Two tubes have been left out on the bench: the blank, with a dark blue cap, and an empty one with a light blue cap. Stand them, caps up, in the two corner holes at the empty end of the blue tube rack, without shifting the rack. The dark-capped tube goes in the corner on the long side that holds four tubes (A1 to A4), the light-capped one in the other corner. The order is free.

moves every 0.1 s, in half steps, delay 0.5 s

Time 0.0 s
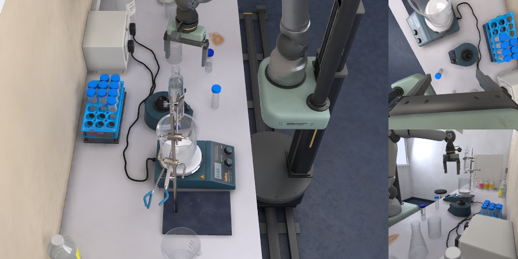C553 R495780526497600490404500529110e577720572

hold
R500504500
R500516500e500516500
R500532500e500534500
R500546500e500542500
R500550500e500542500
R500548500e500542500
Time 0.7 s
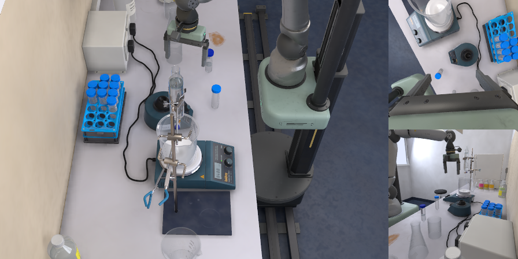C553 R495780526497600490404500529110e577720572

R500544500e500542500
R500540500e500542500
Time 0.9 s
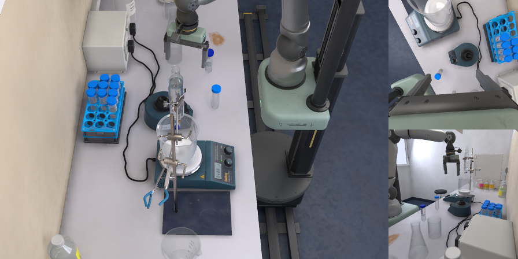C553 R495783526497600490404500529110e577721572

R500540500e500542500
R500540500e500542500
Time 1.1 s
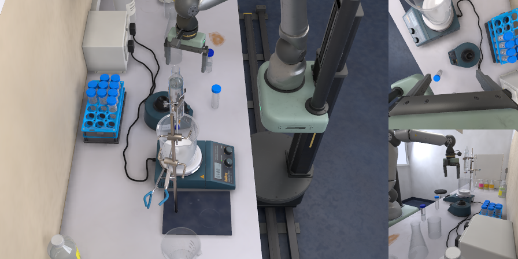C553 R495789526497600490404500529110e577726572

R500538500e500542500
R500526500e500540500
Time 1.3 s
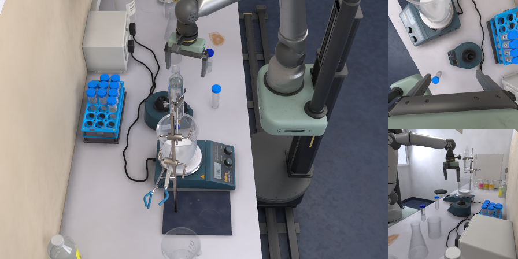C553 R495794526497600490404500529110e577730572

hold
hold
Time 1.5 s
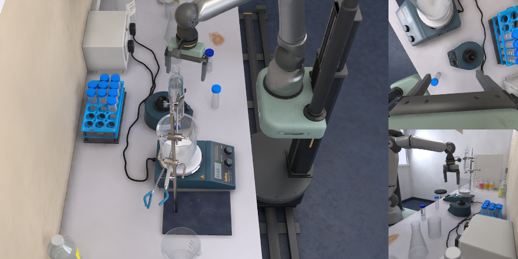C553 R495800526497600490404500529110e577737572

hold
hold
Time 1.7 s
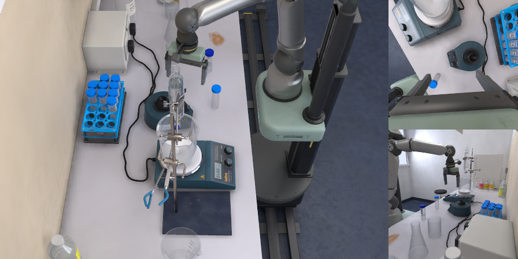C553 R495803526497600490404500529110e577740572

R500502500
R502502500
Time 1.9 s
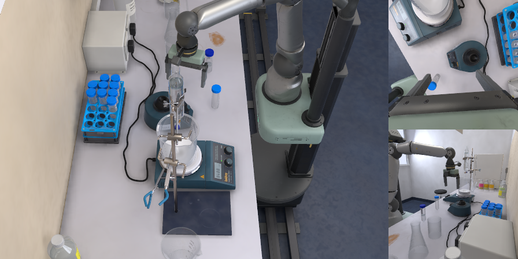C553 R495805526497600490404500529110e578745572

R514502504506492506500
R524502506512486512500
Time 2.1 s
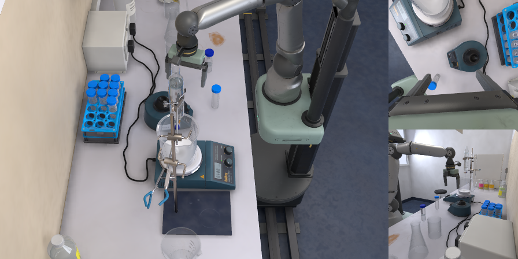C553 R495805526497600490404500529110e578745572

R526502506518482516500
R518504508522478518487
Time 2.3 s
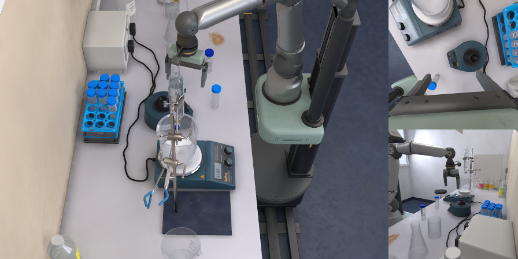C553 R495805526497600490404500529110e578745572

R516502506522476520500
R516500506522478520484
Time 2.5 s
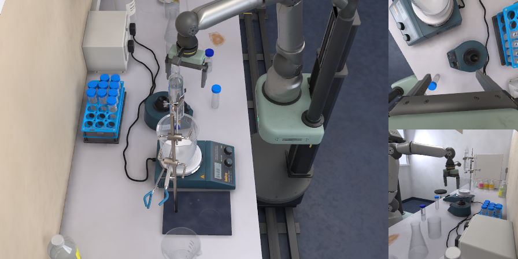C553 R495805526497600491404500528110e578745572

R518500506522478518500
R518500508522478518487
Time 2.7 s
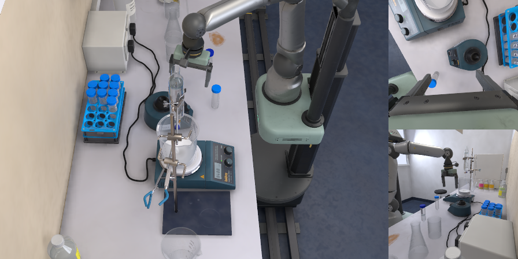C553 R498806527492600496403493522110e581744574

R516500506524476516500
R516500506524476516500
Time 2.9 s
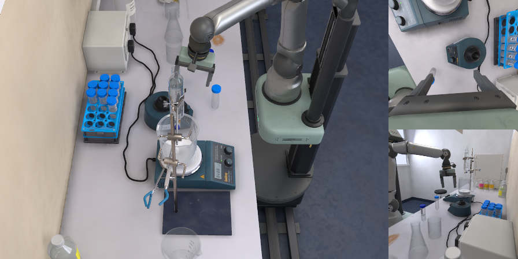C553 R500806528484599504402484512097e584744576

R518500506524478516500
R520498506524478516500
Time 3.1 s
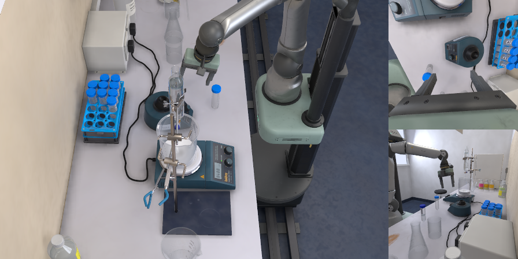C553 R502806528476597510403476502083e586743578

R518500504524476514500
R520500504526476512500
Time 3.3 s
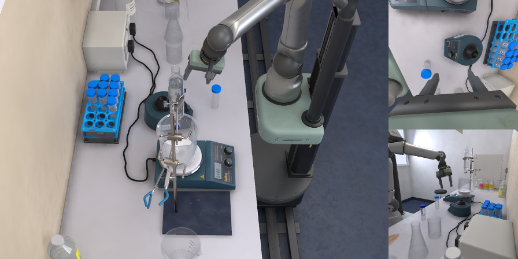C553 R504806529469594516405470491070e589743580

R522502506526478512500
R520502504524476510500
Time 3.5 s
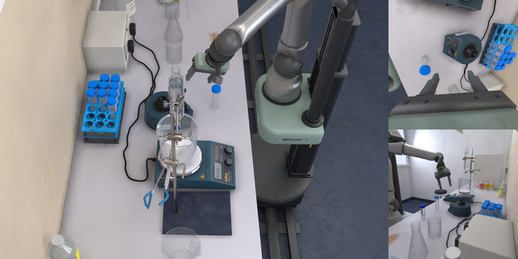C553 R506806530461590521408465479070e591743581

R520502504524474508500
R522504504526474508500
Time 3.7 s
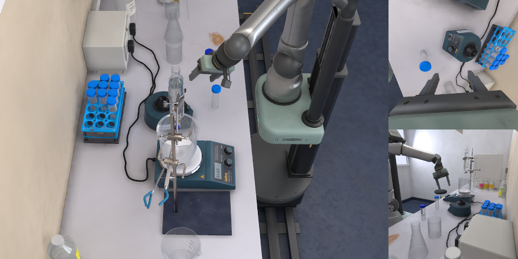C553 R508806530454585526413462468070e593743583

R524506504524474508500
R524506504524474506500
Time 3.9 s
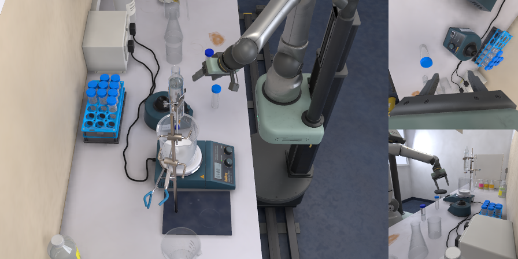C553 R511806531446578530420462454070e595743585

R524508504524472504500
R524510502522472502500
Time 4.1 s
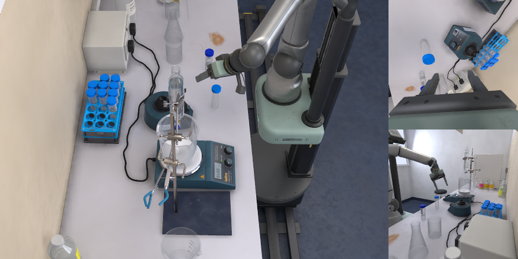C553 R513806532441575531425464445070e596743586

R524510502520472502500
R522512502520470500500
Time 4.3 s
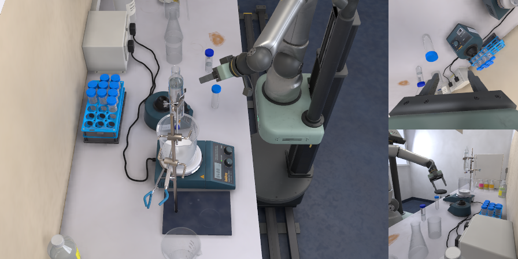C553 R515807532436570532432467435070e597743588

R524514502520468498500
R524516500518468498500e507506536
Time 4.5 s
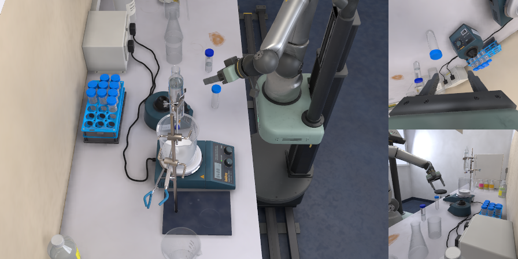C553 R518808532430564531442474423070e600743591

R524518500516468498500
R524518500514468498500
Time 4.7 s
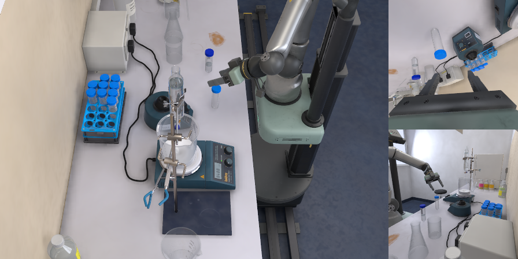C553 R521809533426561528451480415070e601744594

R526520502512474498500
R524522504508480498500
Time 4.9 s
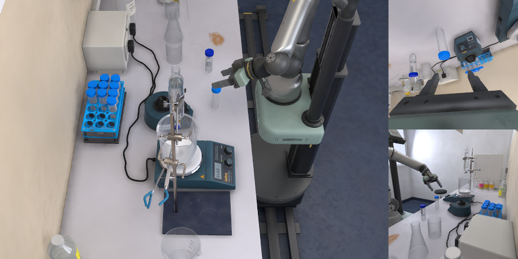C553 R523810533424560524460485410070e602744596

R514514502504490500500
R504504500
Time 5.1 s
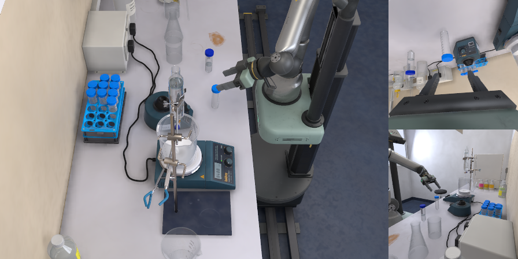C553 R526812533421559519471492405070e603745599

hold
hold
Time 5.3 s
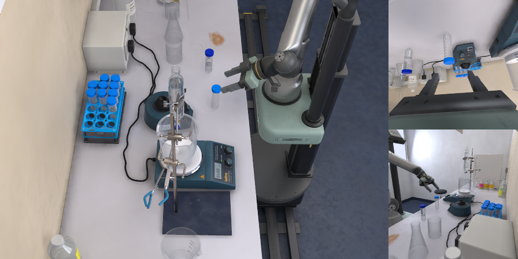C553 R528814533420559512483497402070e604746604

hold
R486518508500500498500
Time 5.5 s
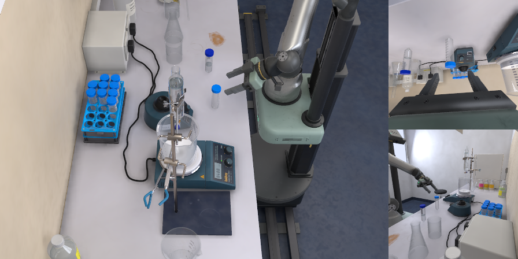C553 R531816533419559509489500401070e605747607

R470536514500500498490
R458542513
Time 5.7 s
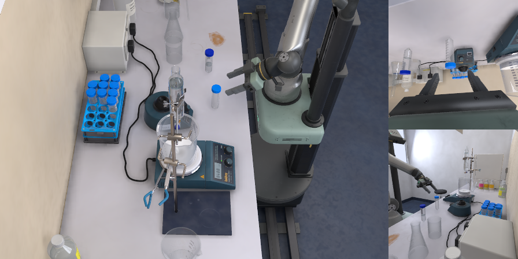C553 R531816533419558509489500401070e606747607

R456542509500500500488
R462534505
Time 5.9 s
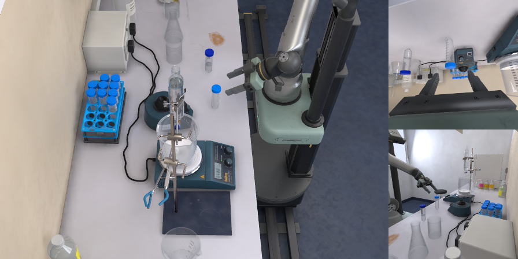C553 R531816533419558509489500401070e606747607

R472522504
R486510502
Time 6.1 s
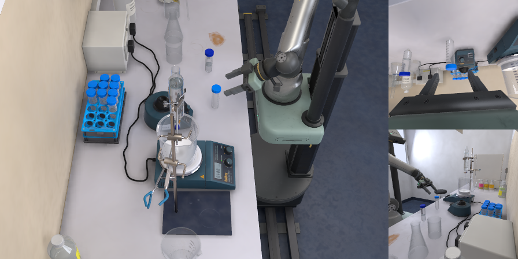C553 R529819534420559509489500401070e605747606

hold
hold
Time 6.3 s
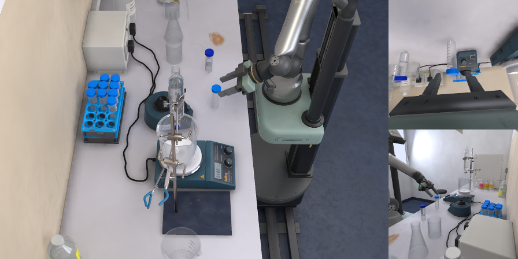C553 R524824536420559509489500401050e605746604

R500498500500500500479
hold
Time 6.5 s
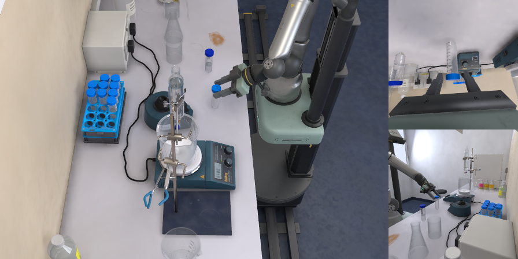C553 R519827536420559509489500401050e603745599

hold
hold
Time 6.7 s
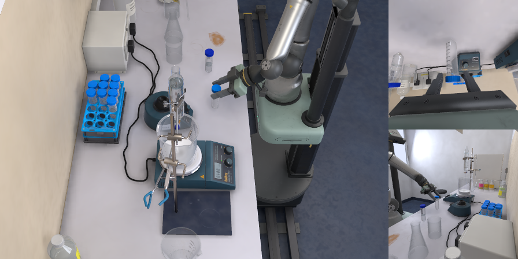C553 R519828536420559509489500401050e603745598

R500500500500500500496
hold
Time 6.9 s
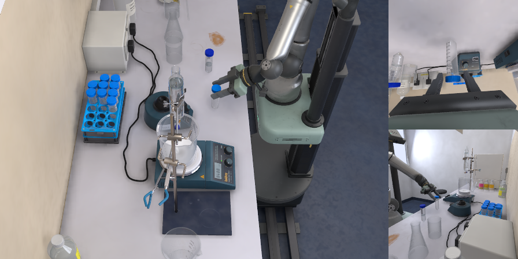C553 R519828536420559509489500401048e603745598

hold
R500476500500500500504
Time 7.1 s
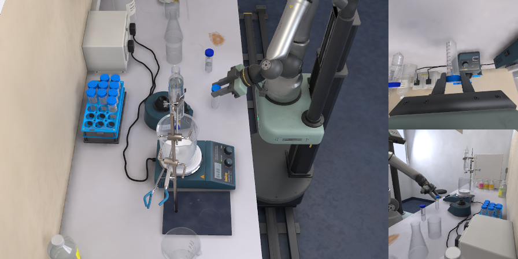C553 R519828536420559509489500401033e603745598

R500450500
R500426500500498500500e511510542
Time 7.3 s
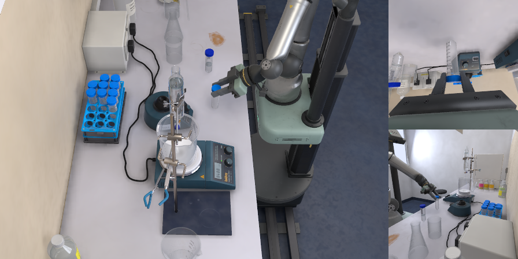C553 R519828536420559509489500401033e603745598

R494408498e509512542
R480404494500498500500e506508526
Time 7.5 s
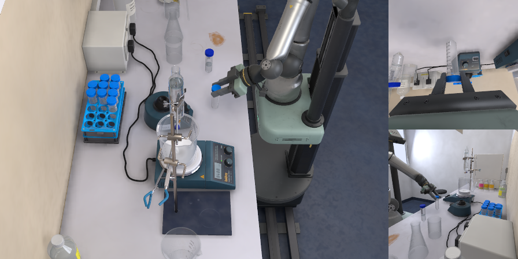C553 R519828536420559509489500401033e603745598

R464410487500498500500e498500504
R440430479500496502500e484492478
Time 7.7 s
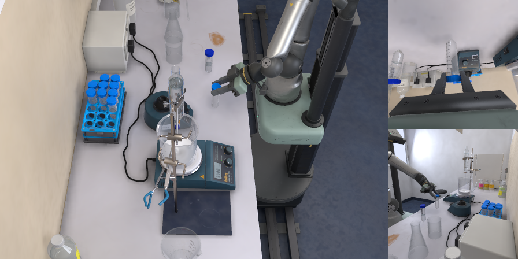C553 R519824536420559509489500401033e603745600

R420454473500496502500
R408478469500496502500
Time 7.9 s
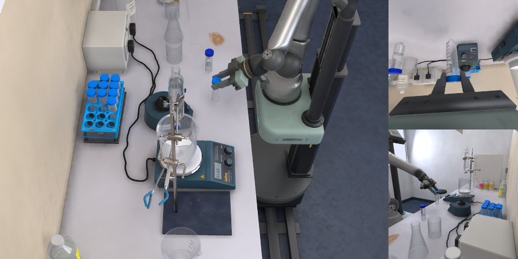C553 R518812536420559508490500400033e605747607

R404492467500496502500
R402500467500494500500
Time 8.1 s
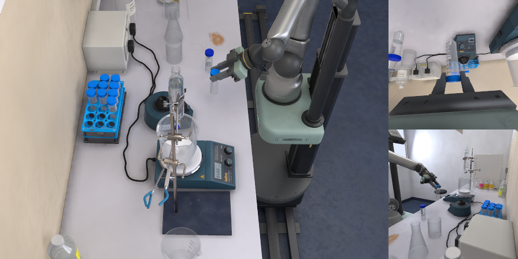C553 R516804535420560507491500400033e606747608

R400502467500494500500
R402500469500496502500
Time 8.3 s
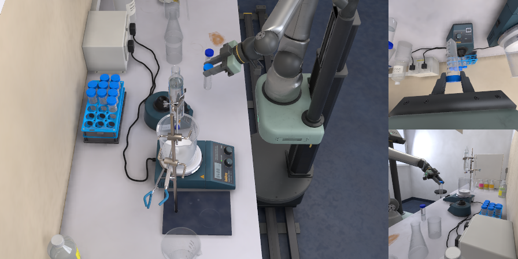C553 R509797533420559506492500400033e604746606

R402502467500496502500
R402502467500496502500
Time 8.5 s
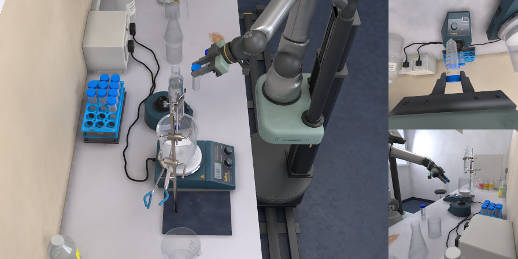C553 R498796530420559505493500400033e601744599

R402502467498496500500
R402502467498494500500
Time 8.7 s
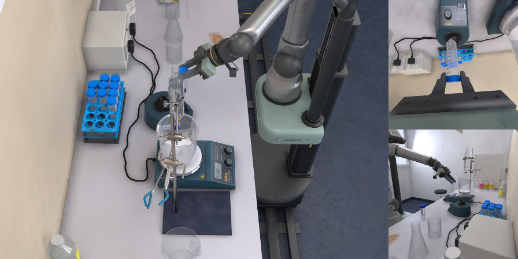C553 R487796526420560504495500400033e596743591

R402502467
R402504467500496502500
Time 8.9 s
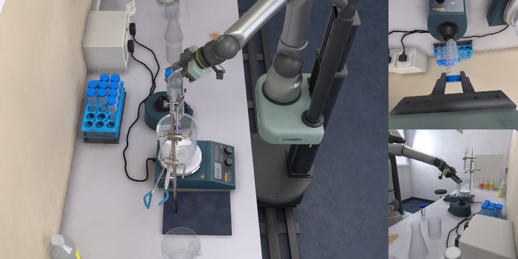C553 R476795522420559503497501400033e591743583

R402508467500494502500
R402514471
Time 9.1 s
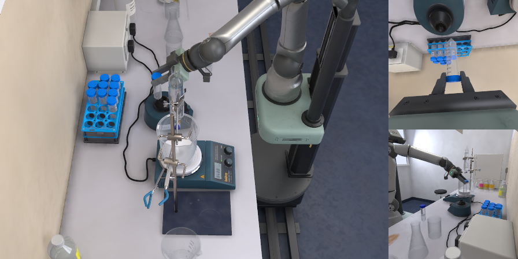C553 R465796519419559502498501400033e585744575

R404524473500496500500
R408534475500496500500
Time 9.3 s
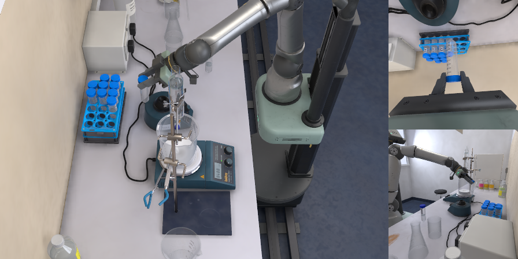C553 R452795515420559500500500400033e574747564

R414538479498496502500
R434534485
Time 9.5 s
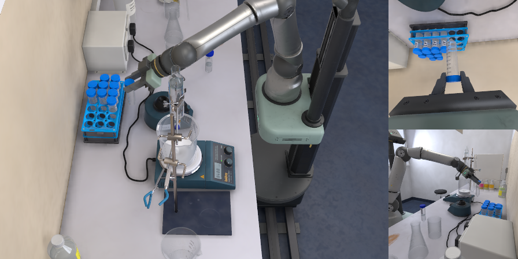C553 R441796511419559499502501400033e566750558

R456526489
R480512496
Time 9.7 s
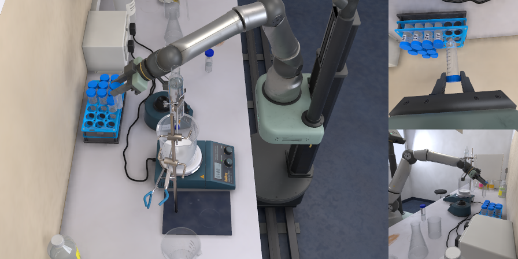C553 R433797509419559498503501400033e561753555

R494506500
hold
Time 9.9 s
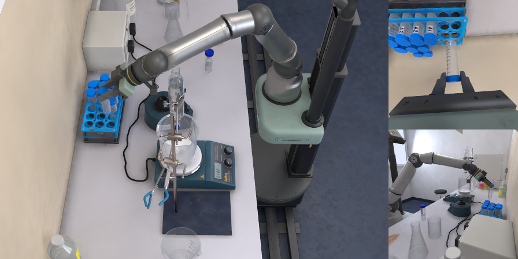C553 R423801506419559497504501400033e552758551

hold
hold
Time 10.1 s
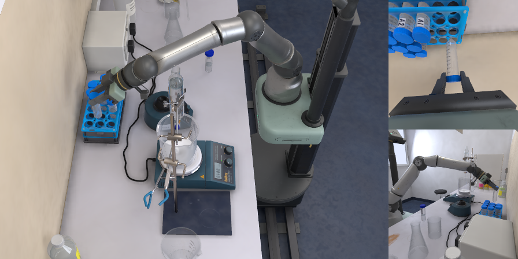C553 R417805505419559496505500400033e545763549

hold
hold
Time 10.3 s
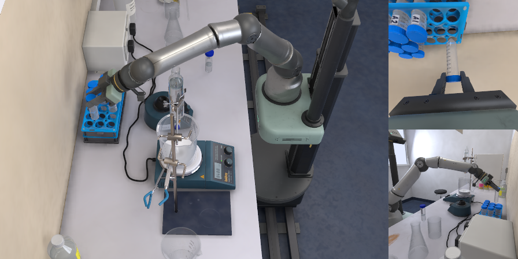C553 R415806505419558496505500400033e543765548

R484504496500500498500
R470508494502500498500
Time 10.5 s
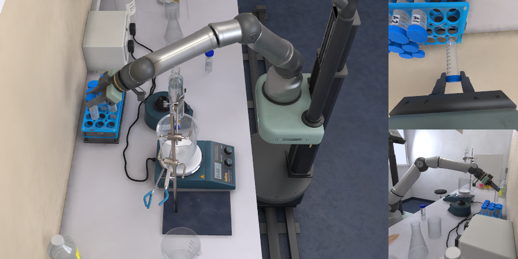C553 R415806505419558496505500400033e543765548

R466518492
R474520494
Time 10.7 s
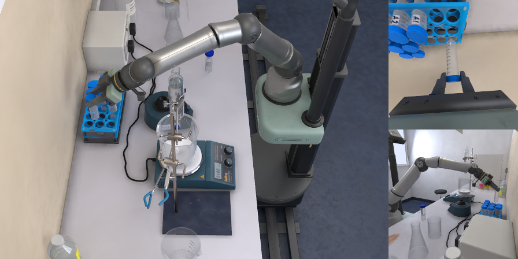C553 R415806505419558496505500400033e543765548

R484528498500500500500
R494536498
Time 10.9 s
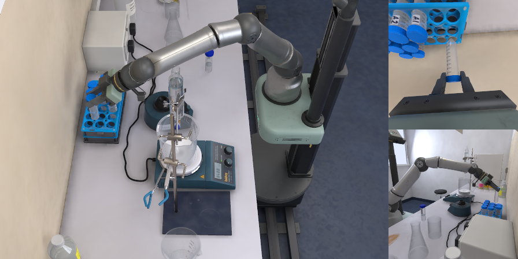C553 R415806505419559496505500400033e543765548

R500544498
R500552500
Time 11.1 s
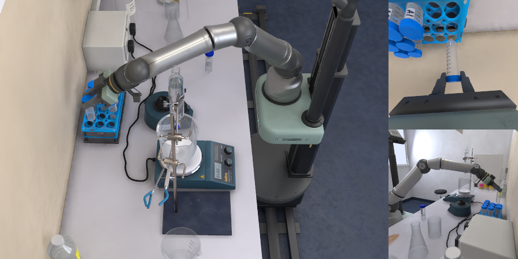C553 R411807504420559496505501400033e539768547

R500552500
R500546500
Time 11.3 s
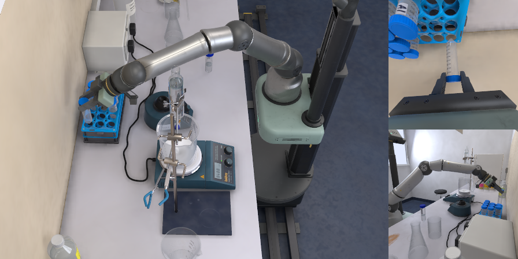C553 R408810503420559497505501400033e536771546

R500534500
R500522500
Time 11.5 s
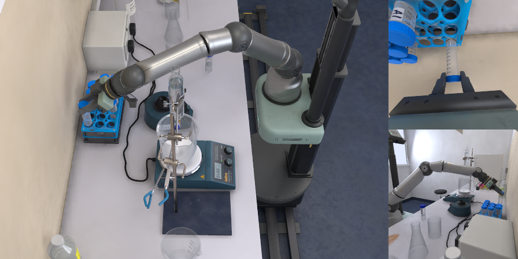C553 R408814503420559496505501400033e536772545

hold
hold
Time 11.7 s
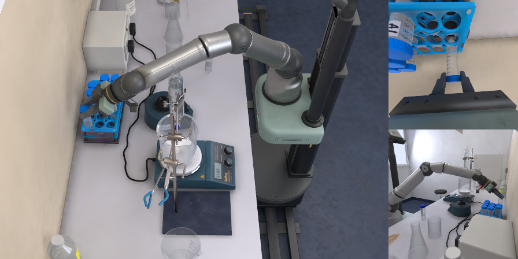C553 R408820503420559497505501400033e536773544

R500502500
hold
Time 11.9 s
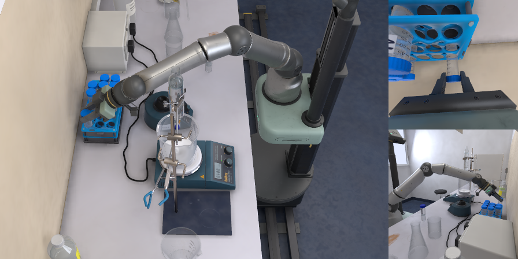C553 R408825503420559496505501400033e536774543

R500502500500500500517
hold
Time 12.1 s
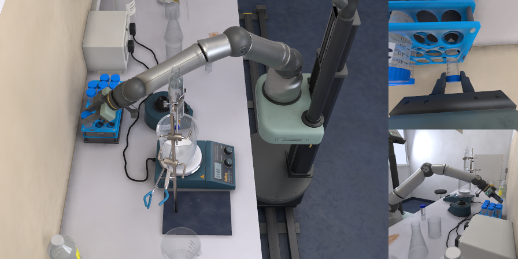C553 R408826503420559496505501400033e535774542

hold
hold
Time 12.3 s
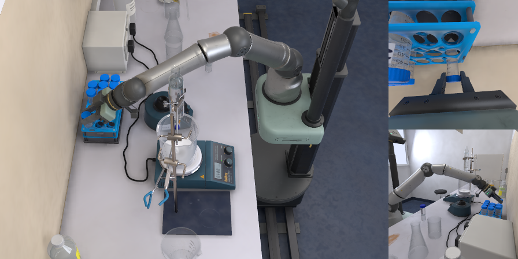C553 R408826503420559496505501400033e535774542

hold
hold
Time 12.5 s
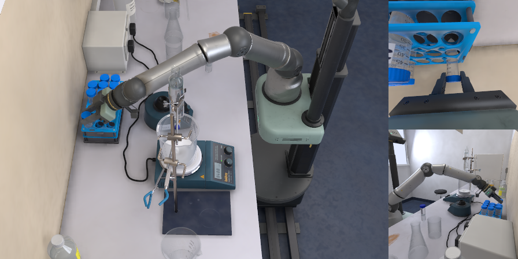C553 R408826503420559496505501400035e535774542

R516478500
R534456502
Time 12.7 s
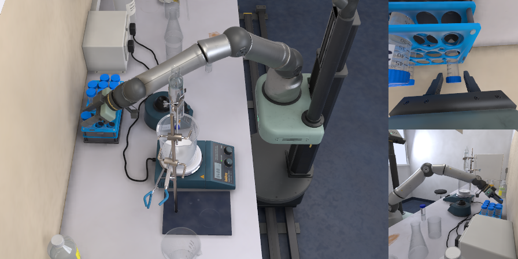C553 R408827503420559496505501400050e536774542

R554436507500502500500
R566432511500506498507
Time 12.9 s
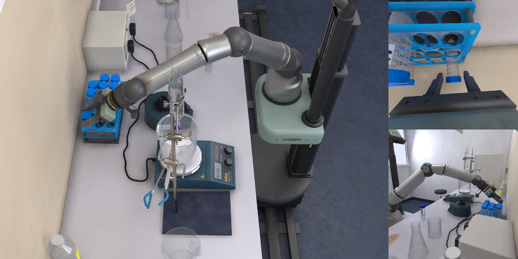C553 R408827503420559496505501400050e536774542

R580442527500514498500
R587464543500520500506
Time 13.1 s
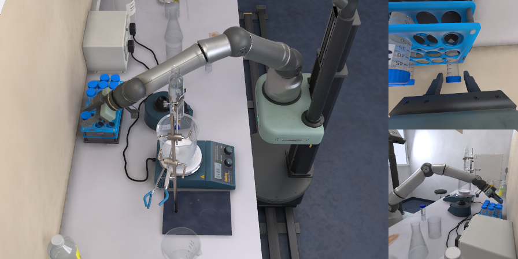C553 R408826503420559497505501400050e535774542

R589482553500522500500
R591492561500524498507
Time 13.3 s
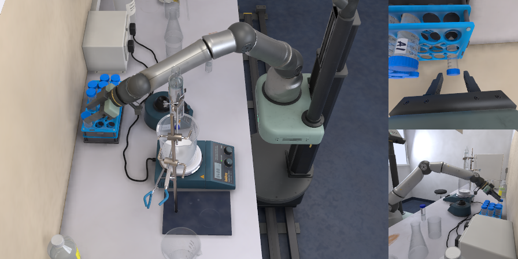C553 R413820503419559497505501400050e539771543

R591498563500524498500
R593500563500524500500
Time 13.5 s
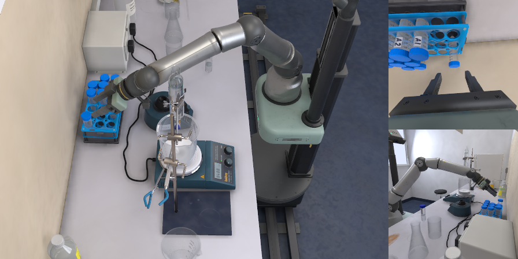C553 R423812506420560501500501400057e550762546

R593500563500526500500
R593498563500526498500
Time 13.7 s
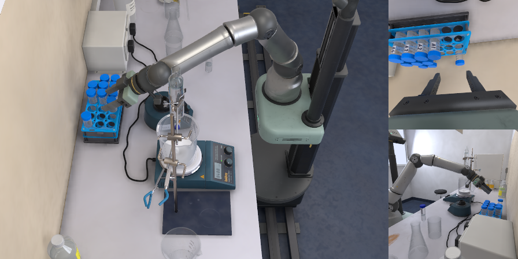C553 R431810510420559505494500400063e555759546

R593498561500526498500
R593498563502526498500
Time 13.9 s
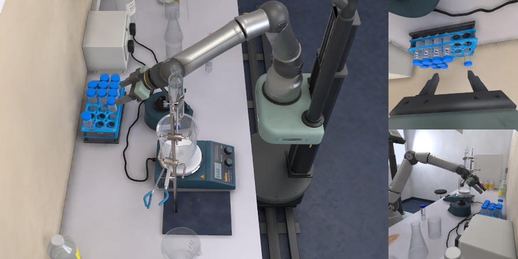C553 R441809517421560512485500401070e564754549

R593498561502524498500
R593498561500524500500
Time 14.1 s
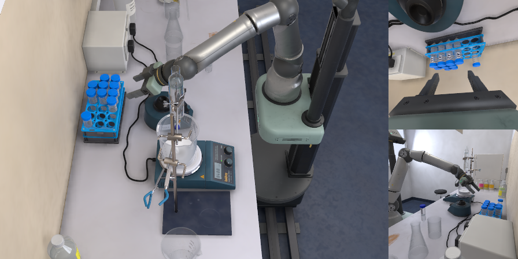C553 R451809524422560519477500403070e572750554

R593498563500526500500
R593498561500526498500
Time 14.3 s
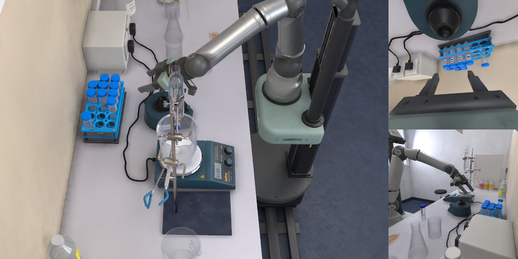C553 R462808531424560526467500405070e578747560

R593498561500526498500
R595500561500524500500e517506576
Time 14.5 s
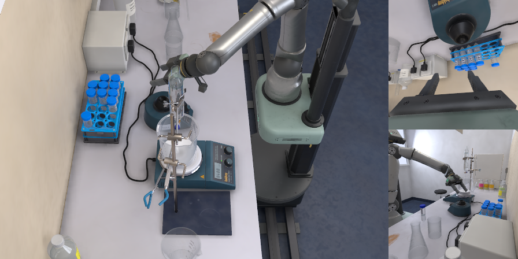C553 R472808537427560533459500409070e582745568

R593508563500524500500e513508574
R589518565500526498500e515510564
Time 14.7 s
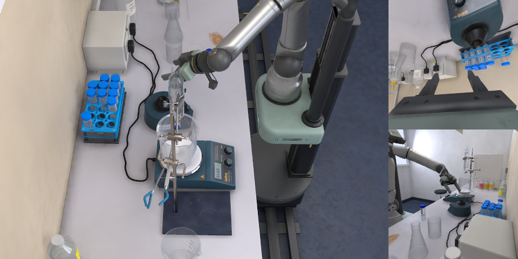C553 R483808544430560539451500413070e586743576

R581530567500524498500e517512556
R571538565500520498500e515512550
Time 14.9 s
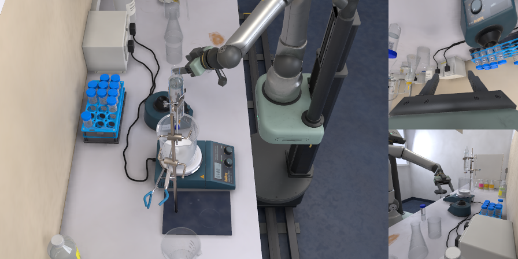C553 R493808551435561545443500418070e589743585

R551536551500512498500
R534528534502506500500
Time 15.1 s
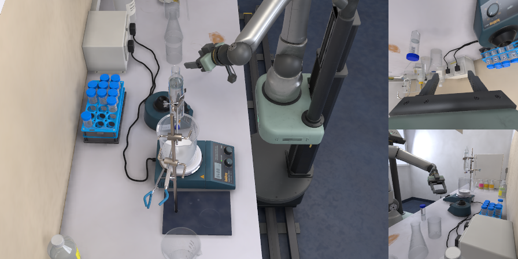C553 R503808557438561550436499423070e592743593

R518516516
hold
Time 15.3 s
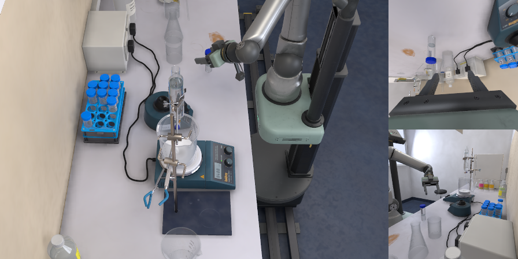C553 R513811565444561556429499429070e593745601

R500500500
hold
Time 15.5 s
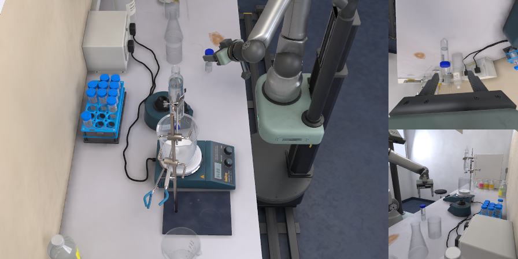C553 R521816572448561559425500434070e596747609

hold
hold
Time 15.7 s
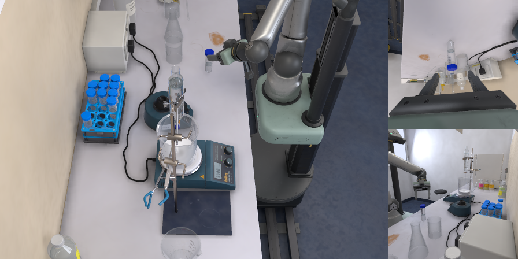C553 R523818575448561560424500435070e596747611

R488514514
R474526530498500500490
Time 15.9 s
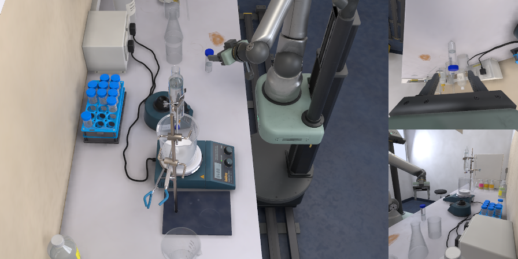C553 R523818574448561560424500435070e597747611

R467534538
R467536538500500500480
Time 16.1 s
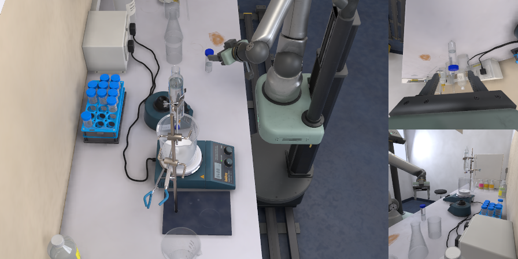C553 R523818575448561560424500435070e597747611

R474530530
R484520520
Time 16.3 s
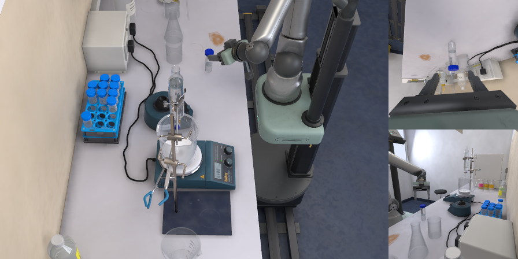C553 R523818575448561560424500435070e597747611

R492510510
hold
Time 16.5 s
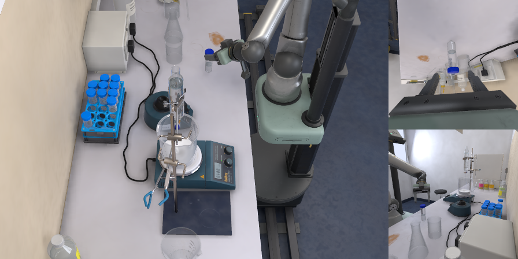C553 R520822579448561560424500435060e597747611

hold
R500500500500500500479
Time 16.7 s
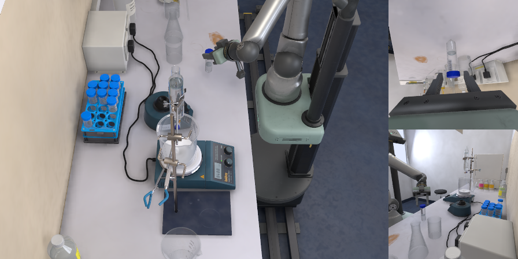C553 R516826584449561560424500435050e597746609

R500500500
hold
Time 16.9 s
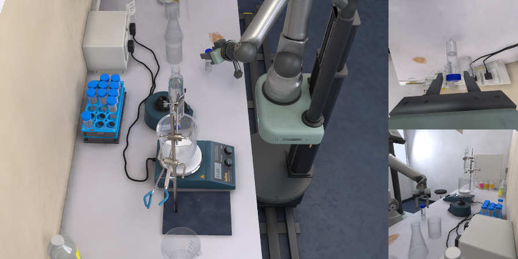C553 R515827585449561560424500435050e597746608

hold
hold
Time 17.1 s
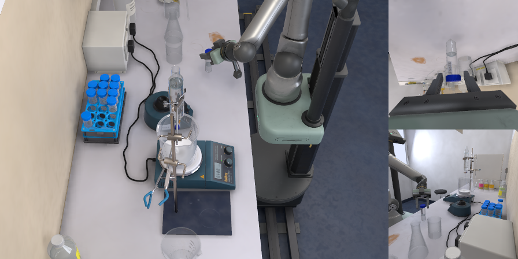C553 R514828585448561560424500435050e597746608

R500500500500500500496
hold
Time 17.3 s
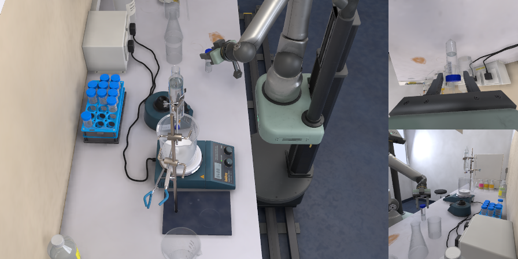C553 R514828585448561560424500435033e597746608

hold
R500476500500500500504e502506522
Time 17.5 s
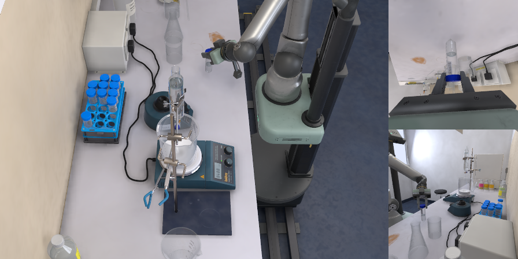C553 R514828585449561560424500435033e597746608

R500448500e507512538
R498424498500498500500e513516544
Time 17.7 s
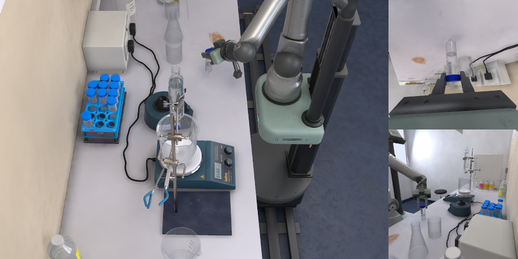C553 R514828585449561560424500435033e597746608

R494408492500492500500e515516544
R484404482500486500500e508512534
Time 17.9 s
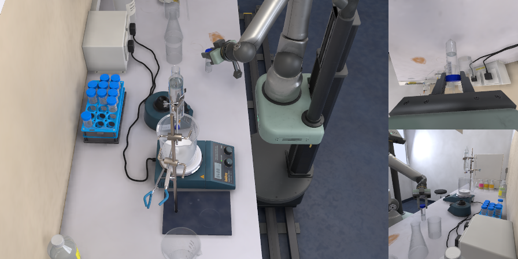C553 R514828585449561560424500435033e597746608

R470410468500480500500e498504514
R453432447502476500500e484494484
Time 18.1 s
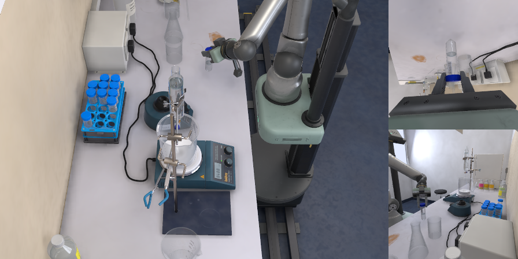C553 R514824585448561560424500435033e597747610

R439456431502476502500e475484458
R429478421500476502500e471480442
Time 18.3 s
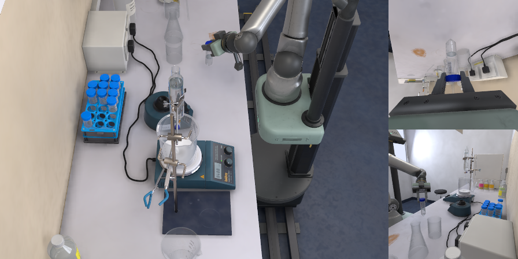C553 R514815584448561559425500434033e598749615

R429494419500474500500e473478436
R429500417500474500500e475480430
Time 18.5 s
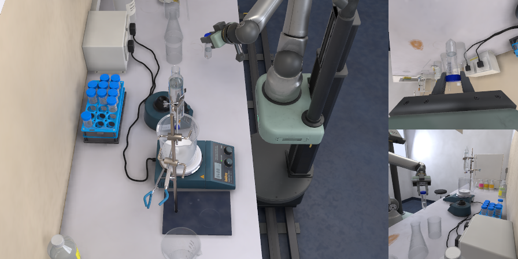C553 R512804582444562555430500429033e599750619

R429500417500474502500e477484426
R429502417500474502500e481488422
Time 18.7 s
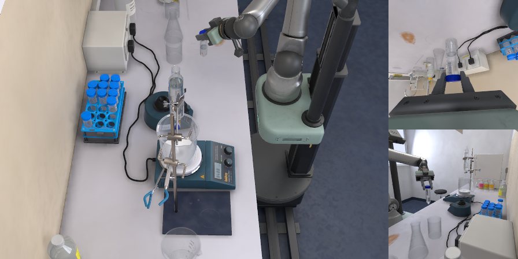C553 R506797575439562550436500423033e598750618

R429502417498474500500e481492418
R429502417498476500500
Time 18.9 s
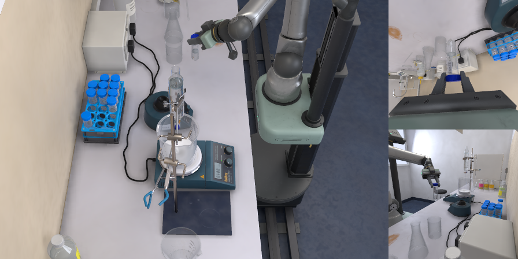C553 R498796567435562545444500417033e595747611

R429502417500476502500
R429502417500474502500
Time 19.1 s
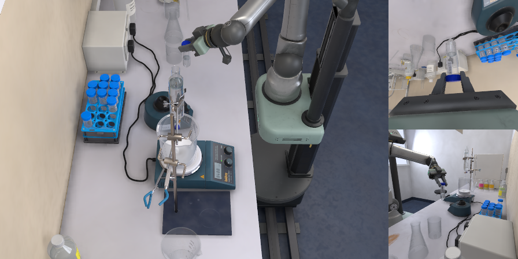C553 R490796558431562538452501412033e592745603

R429502417498474500500
R429502419498474500500
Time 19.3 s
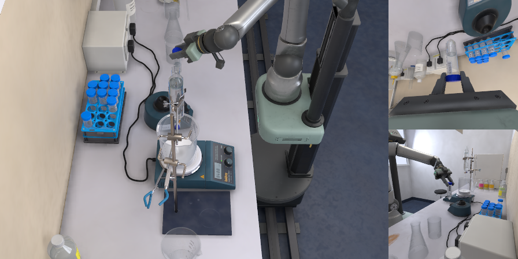C553 R482796549428561532460501408033e589743594

R427506421500476500500
R425516425500476500500
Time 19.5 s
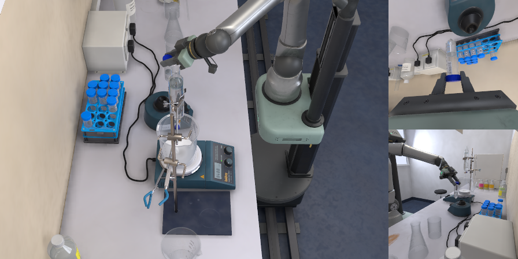C553 R474796540425561525469500405033e587743584

R423524429498476500500
R423532441498478502500
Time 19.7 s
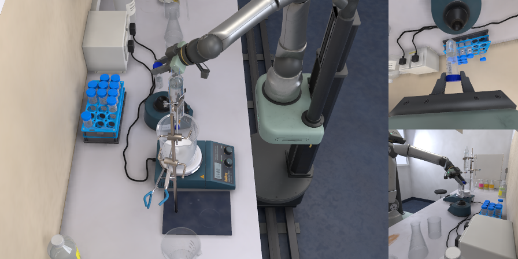C553 R465796528423561516480500402033e584744569

R425538451500484502500
R441536463500492500500
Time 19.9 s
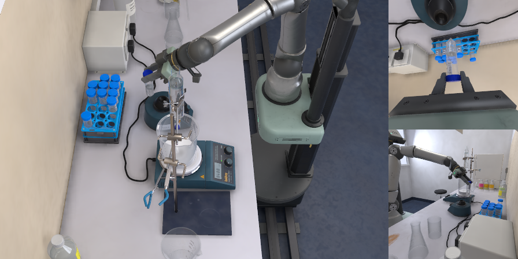C553 R459796521422561510487500401033e582745564

R458526477498496500500
R480514492
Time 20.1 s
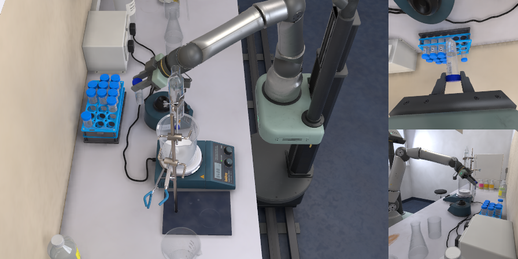C553 R450798513421562503496501400033e577748556

hold
hold
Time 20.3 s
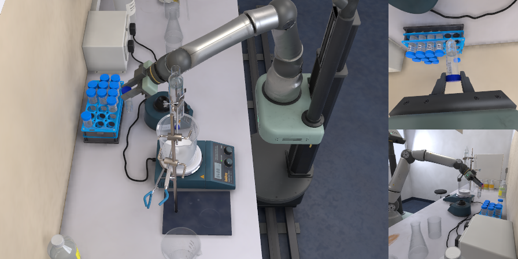C553 R442801507421561497504501400033e570752550

R500500500
hold
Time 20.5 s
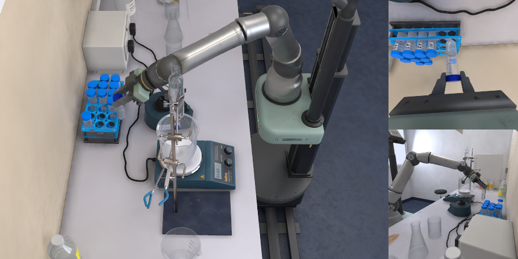C553 R436805503421561496506501400033e564755546

hold
hold
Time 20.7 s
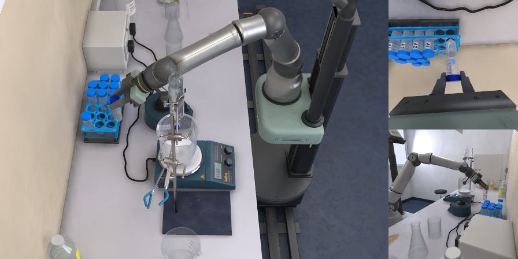C553 R434806503421561495507500400033e561757545

R484504500
R468508498
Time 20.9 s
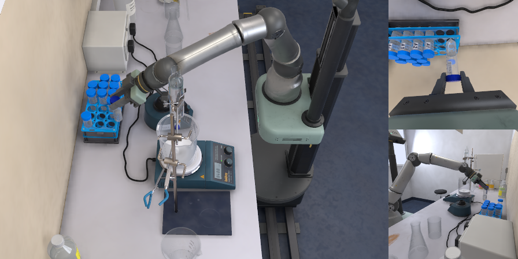C553 R434806503421561495507500400033e561757545

R462514497
R472518500
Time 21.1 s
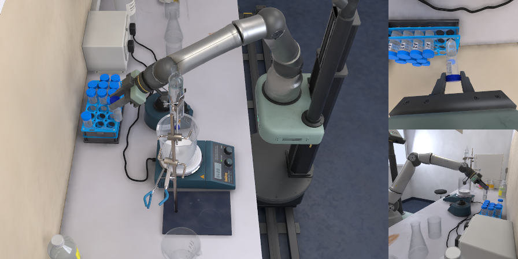C553 R434806503421561495507500400033e561757545

R482528500500500502500
R492536500
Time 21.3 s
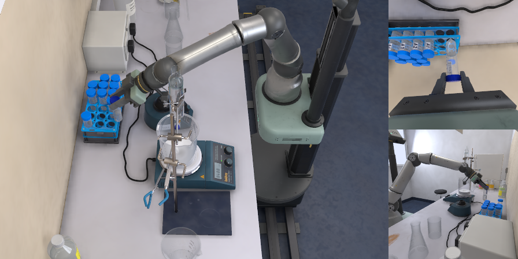C553 R434806503421561495507500400033e561757545

R498544500
R500552500
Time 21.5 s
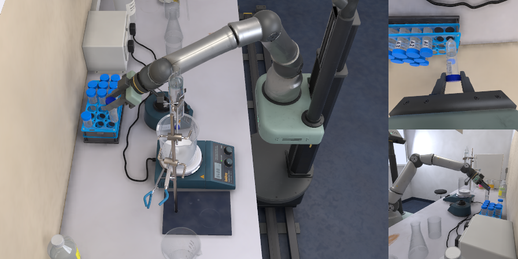C553 R430807502421561495507500400033e558759544

R500552500
R502546500
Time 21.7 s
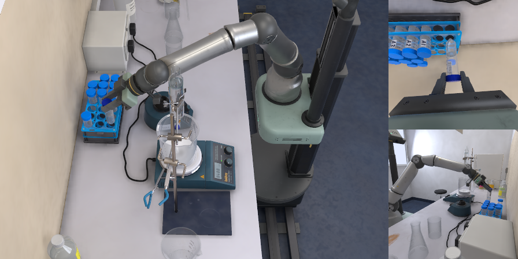C553 R427811502421561495507500400033e555761542

R502534502
R500520500
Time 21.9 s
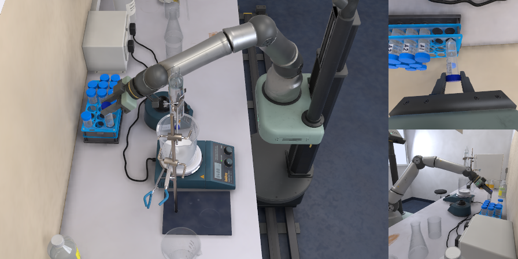C553 R426814502421560495507500400033e555761541

R500510500
hold
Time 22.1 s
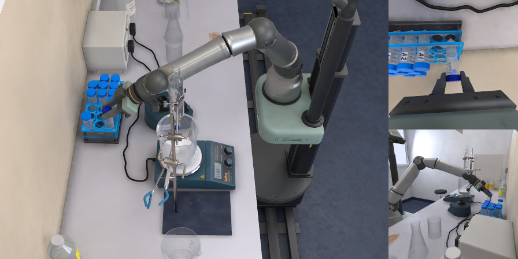C553 R426820502421561495507500400033e554763540

hold
hold
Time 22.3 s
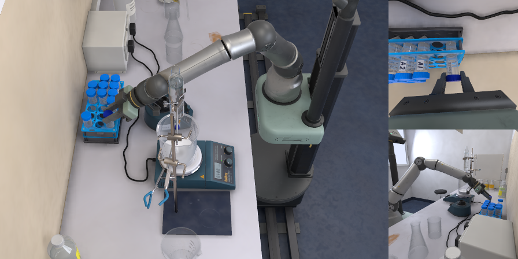C553 R426825502421561495507500400033e554764538

R500502500500500498517
hold
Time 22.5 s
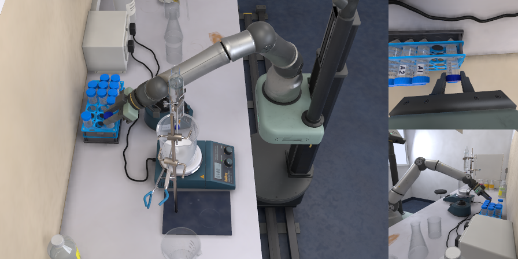C553 R426826502420560495507500400033e554764537

hold
hold
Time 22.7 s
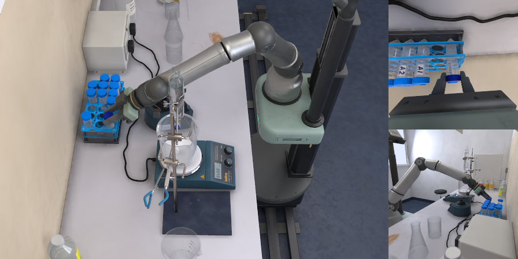C553 R426826503420560495507500400033e554764537

R510492500500500500505
R528478502
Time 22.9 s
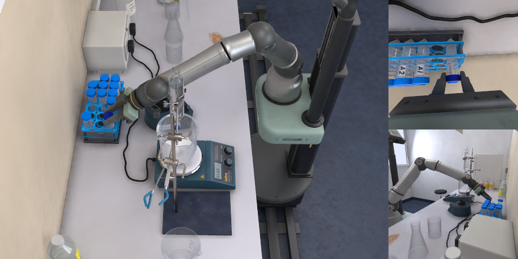C553 R426826503420560495507500400035e554764537

R548458503500500500505
R558442505
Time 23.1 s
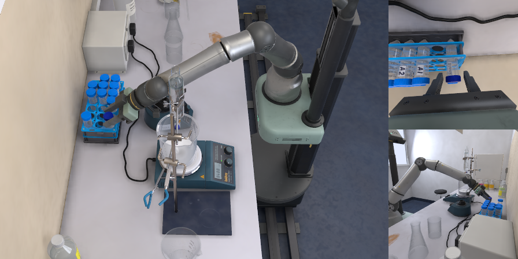C553 R426827502421561495507500400050e554764537

R560428505500500500505
R554420505
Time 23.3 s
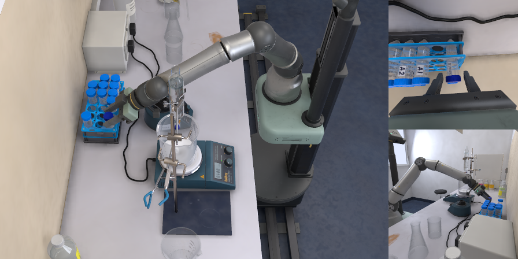C553 R427826503421561495507500400055e554764537

R542430503500500500505
R530448502
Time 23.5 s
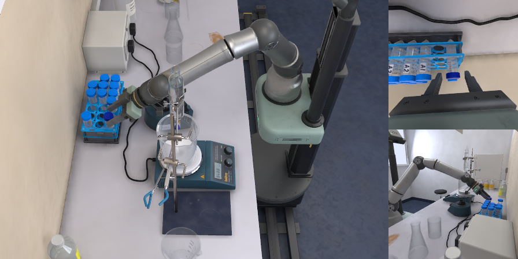C553 R431823503421561495507500400060e556763538

R516468500
R506486500
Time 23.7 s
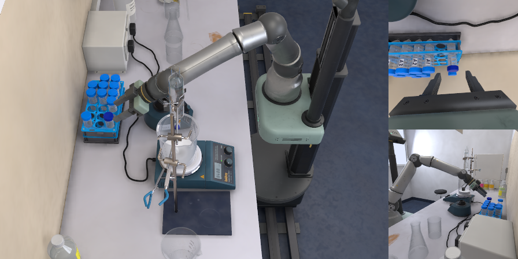C553 R437816503421561495507500400065e562758541

hold
hold
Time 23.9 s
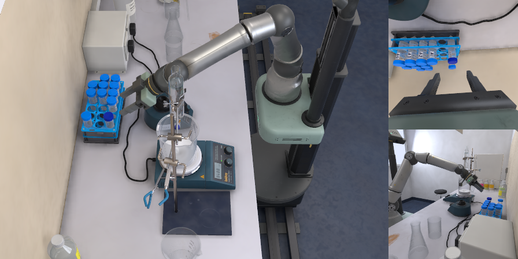C553 R443807504421561494507500400070e568754545

hold
hold
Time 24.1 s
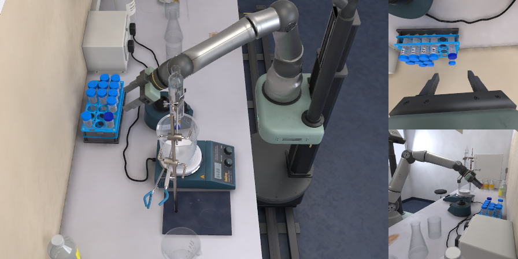C553 R446802504421561494507500400070e571752548

hold
hold
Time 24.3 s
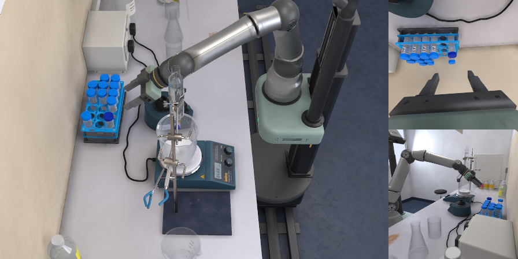C553 R446801504421561494507500400070e572752549

hold
hold
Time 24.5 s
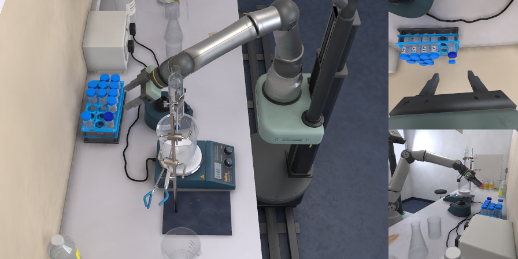C553 R446801504421561494507500400070e572752549

hold
hold
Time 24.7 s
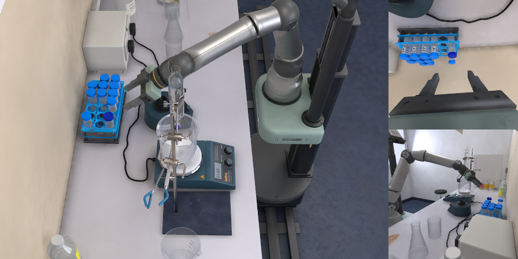C553 R446801504421561495507500400070e572752549

hold
hold
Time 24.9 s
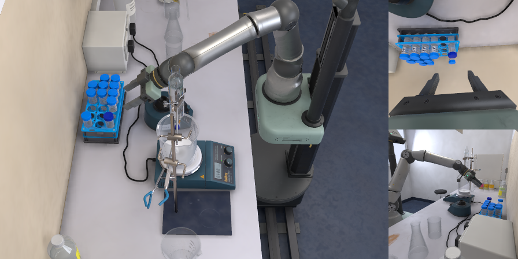C553 R446801504421561495507500400070e572752549

hold
hold
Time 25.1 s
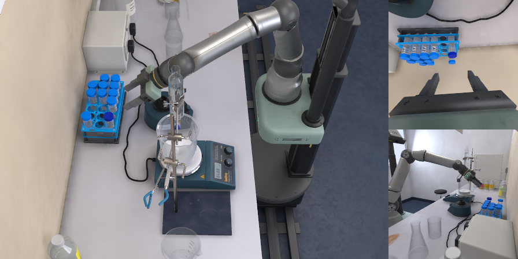C553 R446801504421561495507500400070e572752549

hold
hold
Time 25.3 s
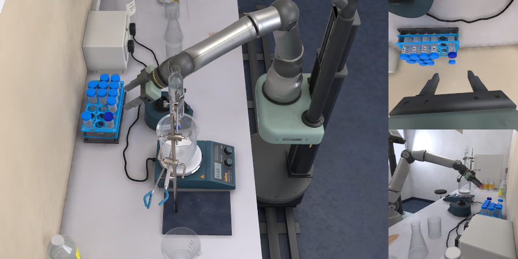C553 R446801504421561495507500400070e572752549

hold
hold
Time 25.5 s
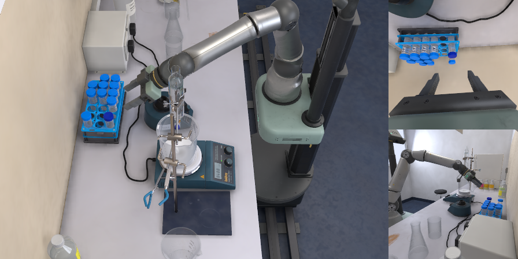C553 R446801504421561495507500400070e572752549

hold
hold
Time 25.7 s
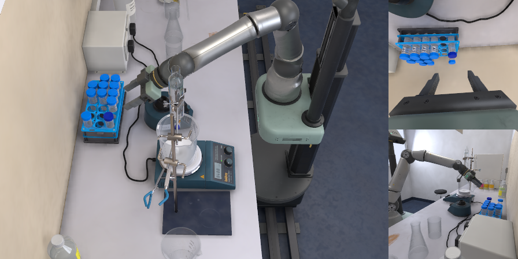C553 R446801504421561495507500400070e572752549

done
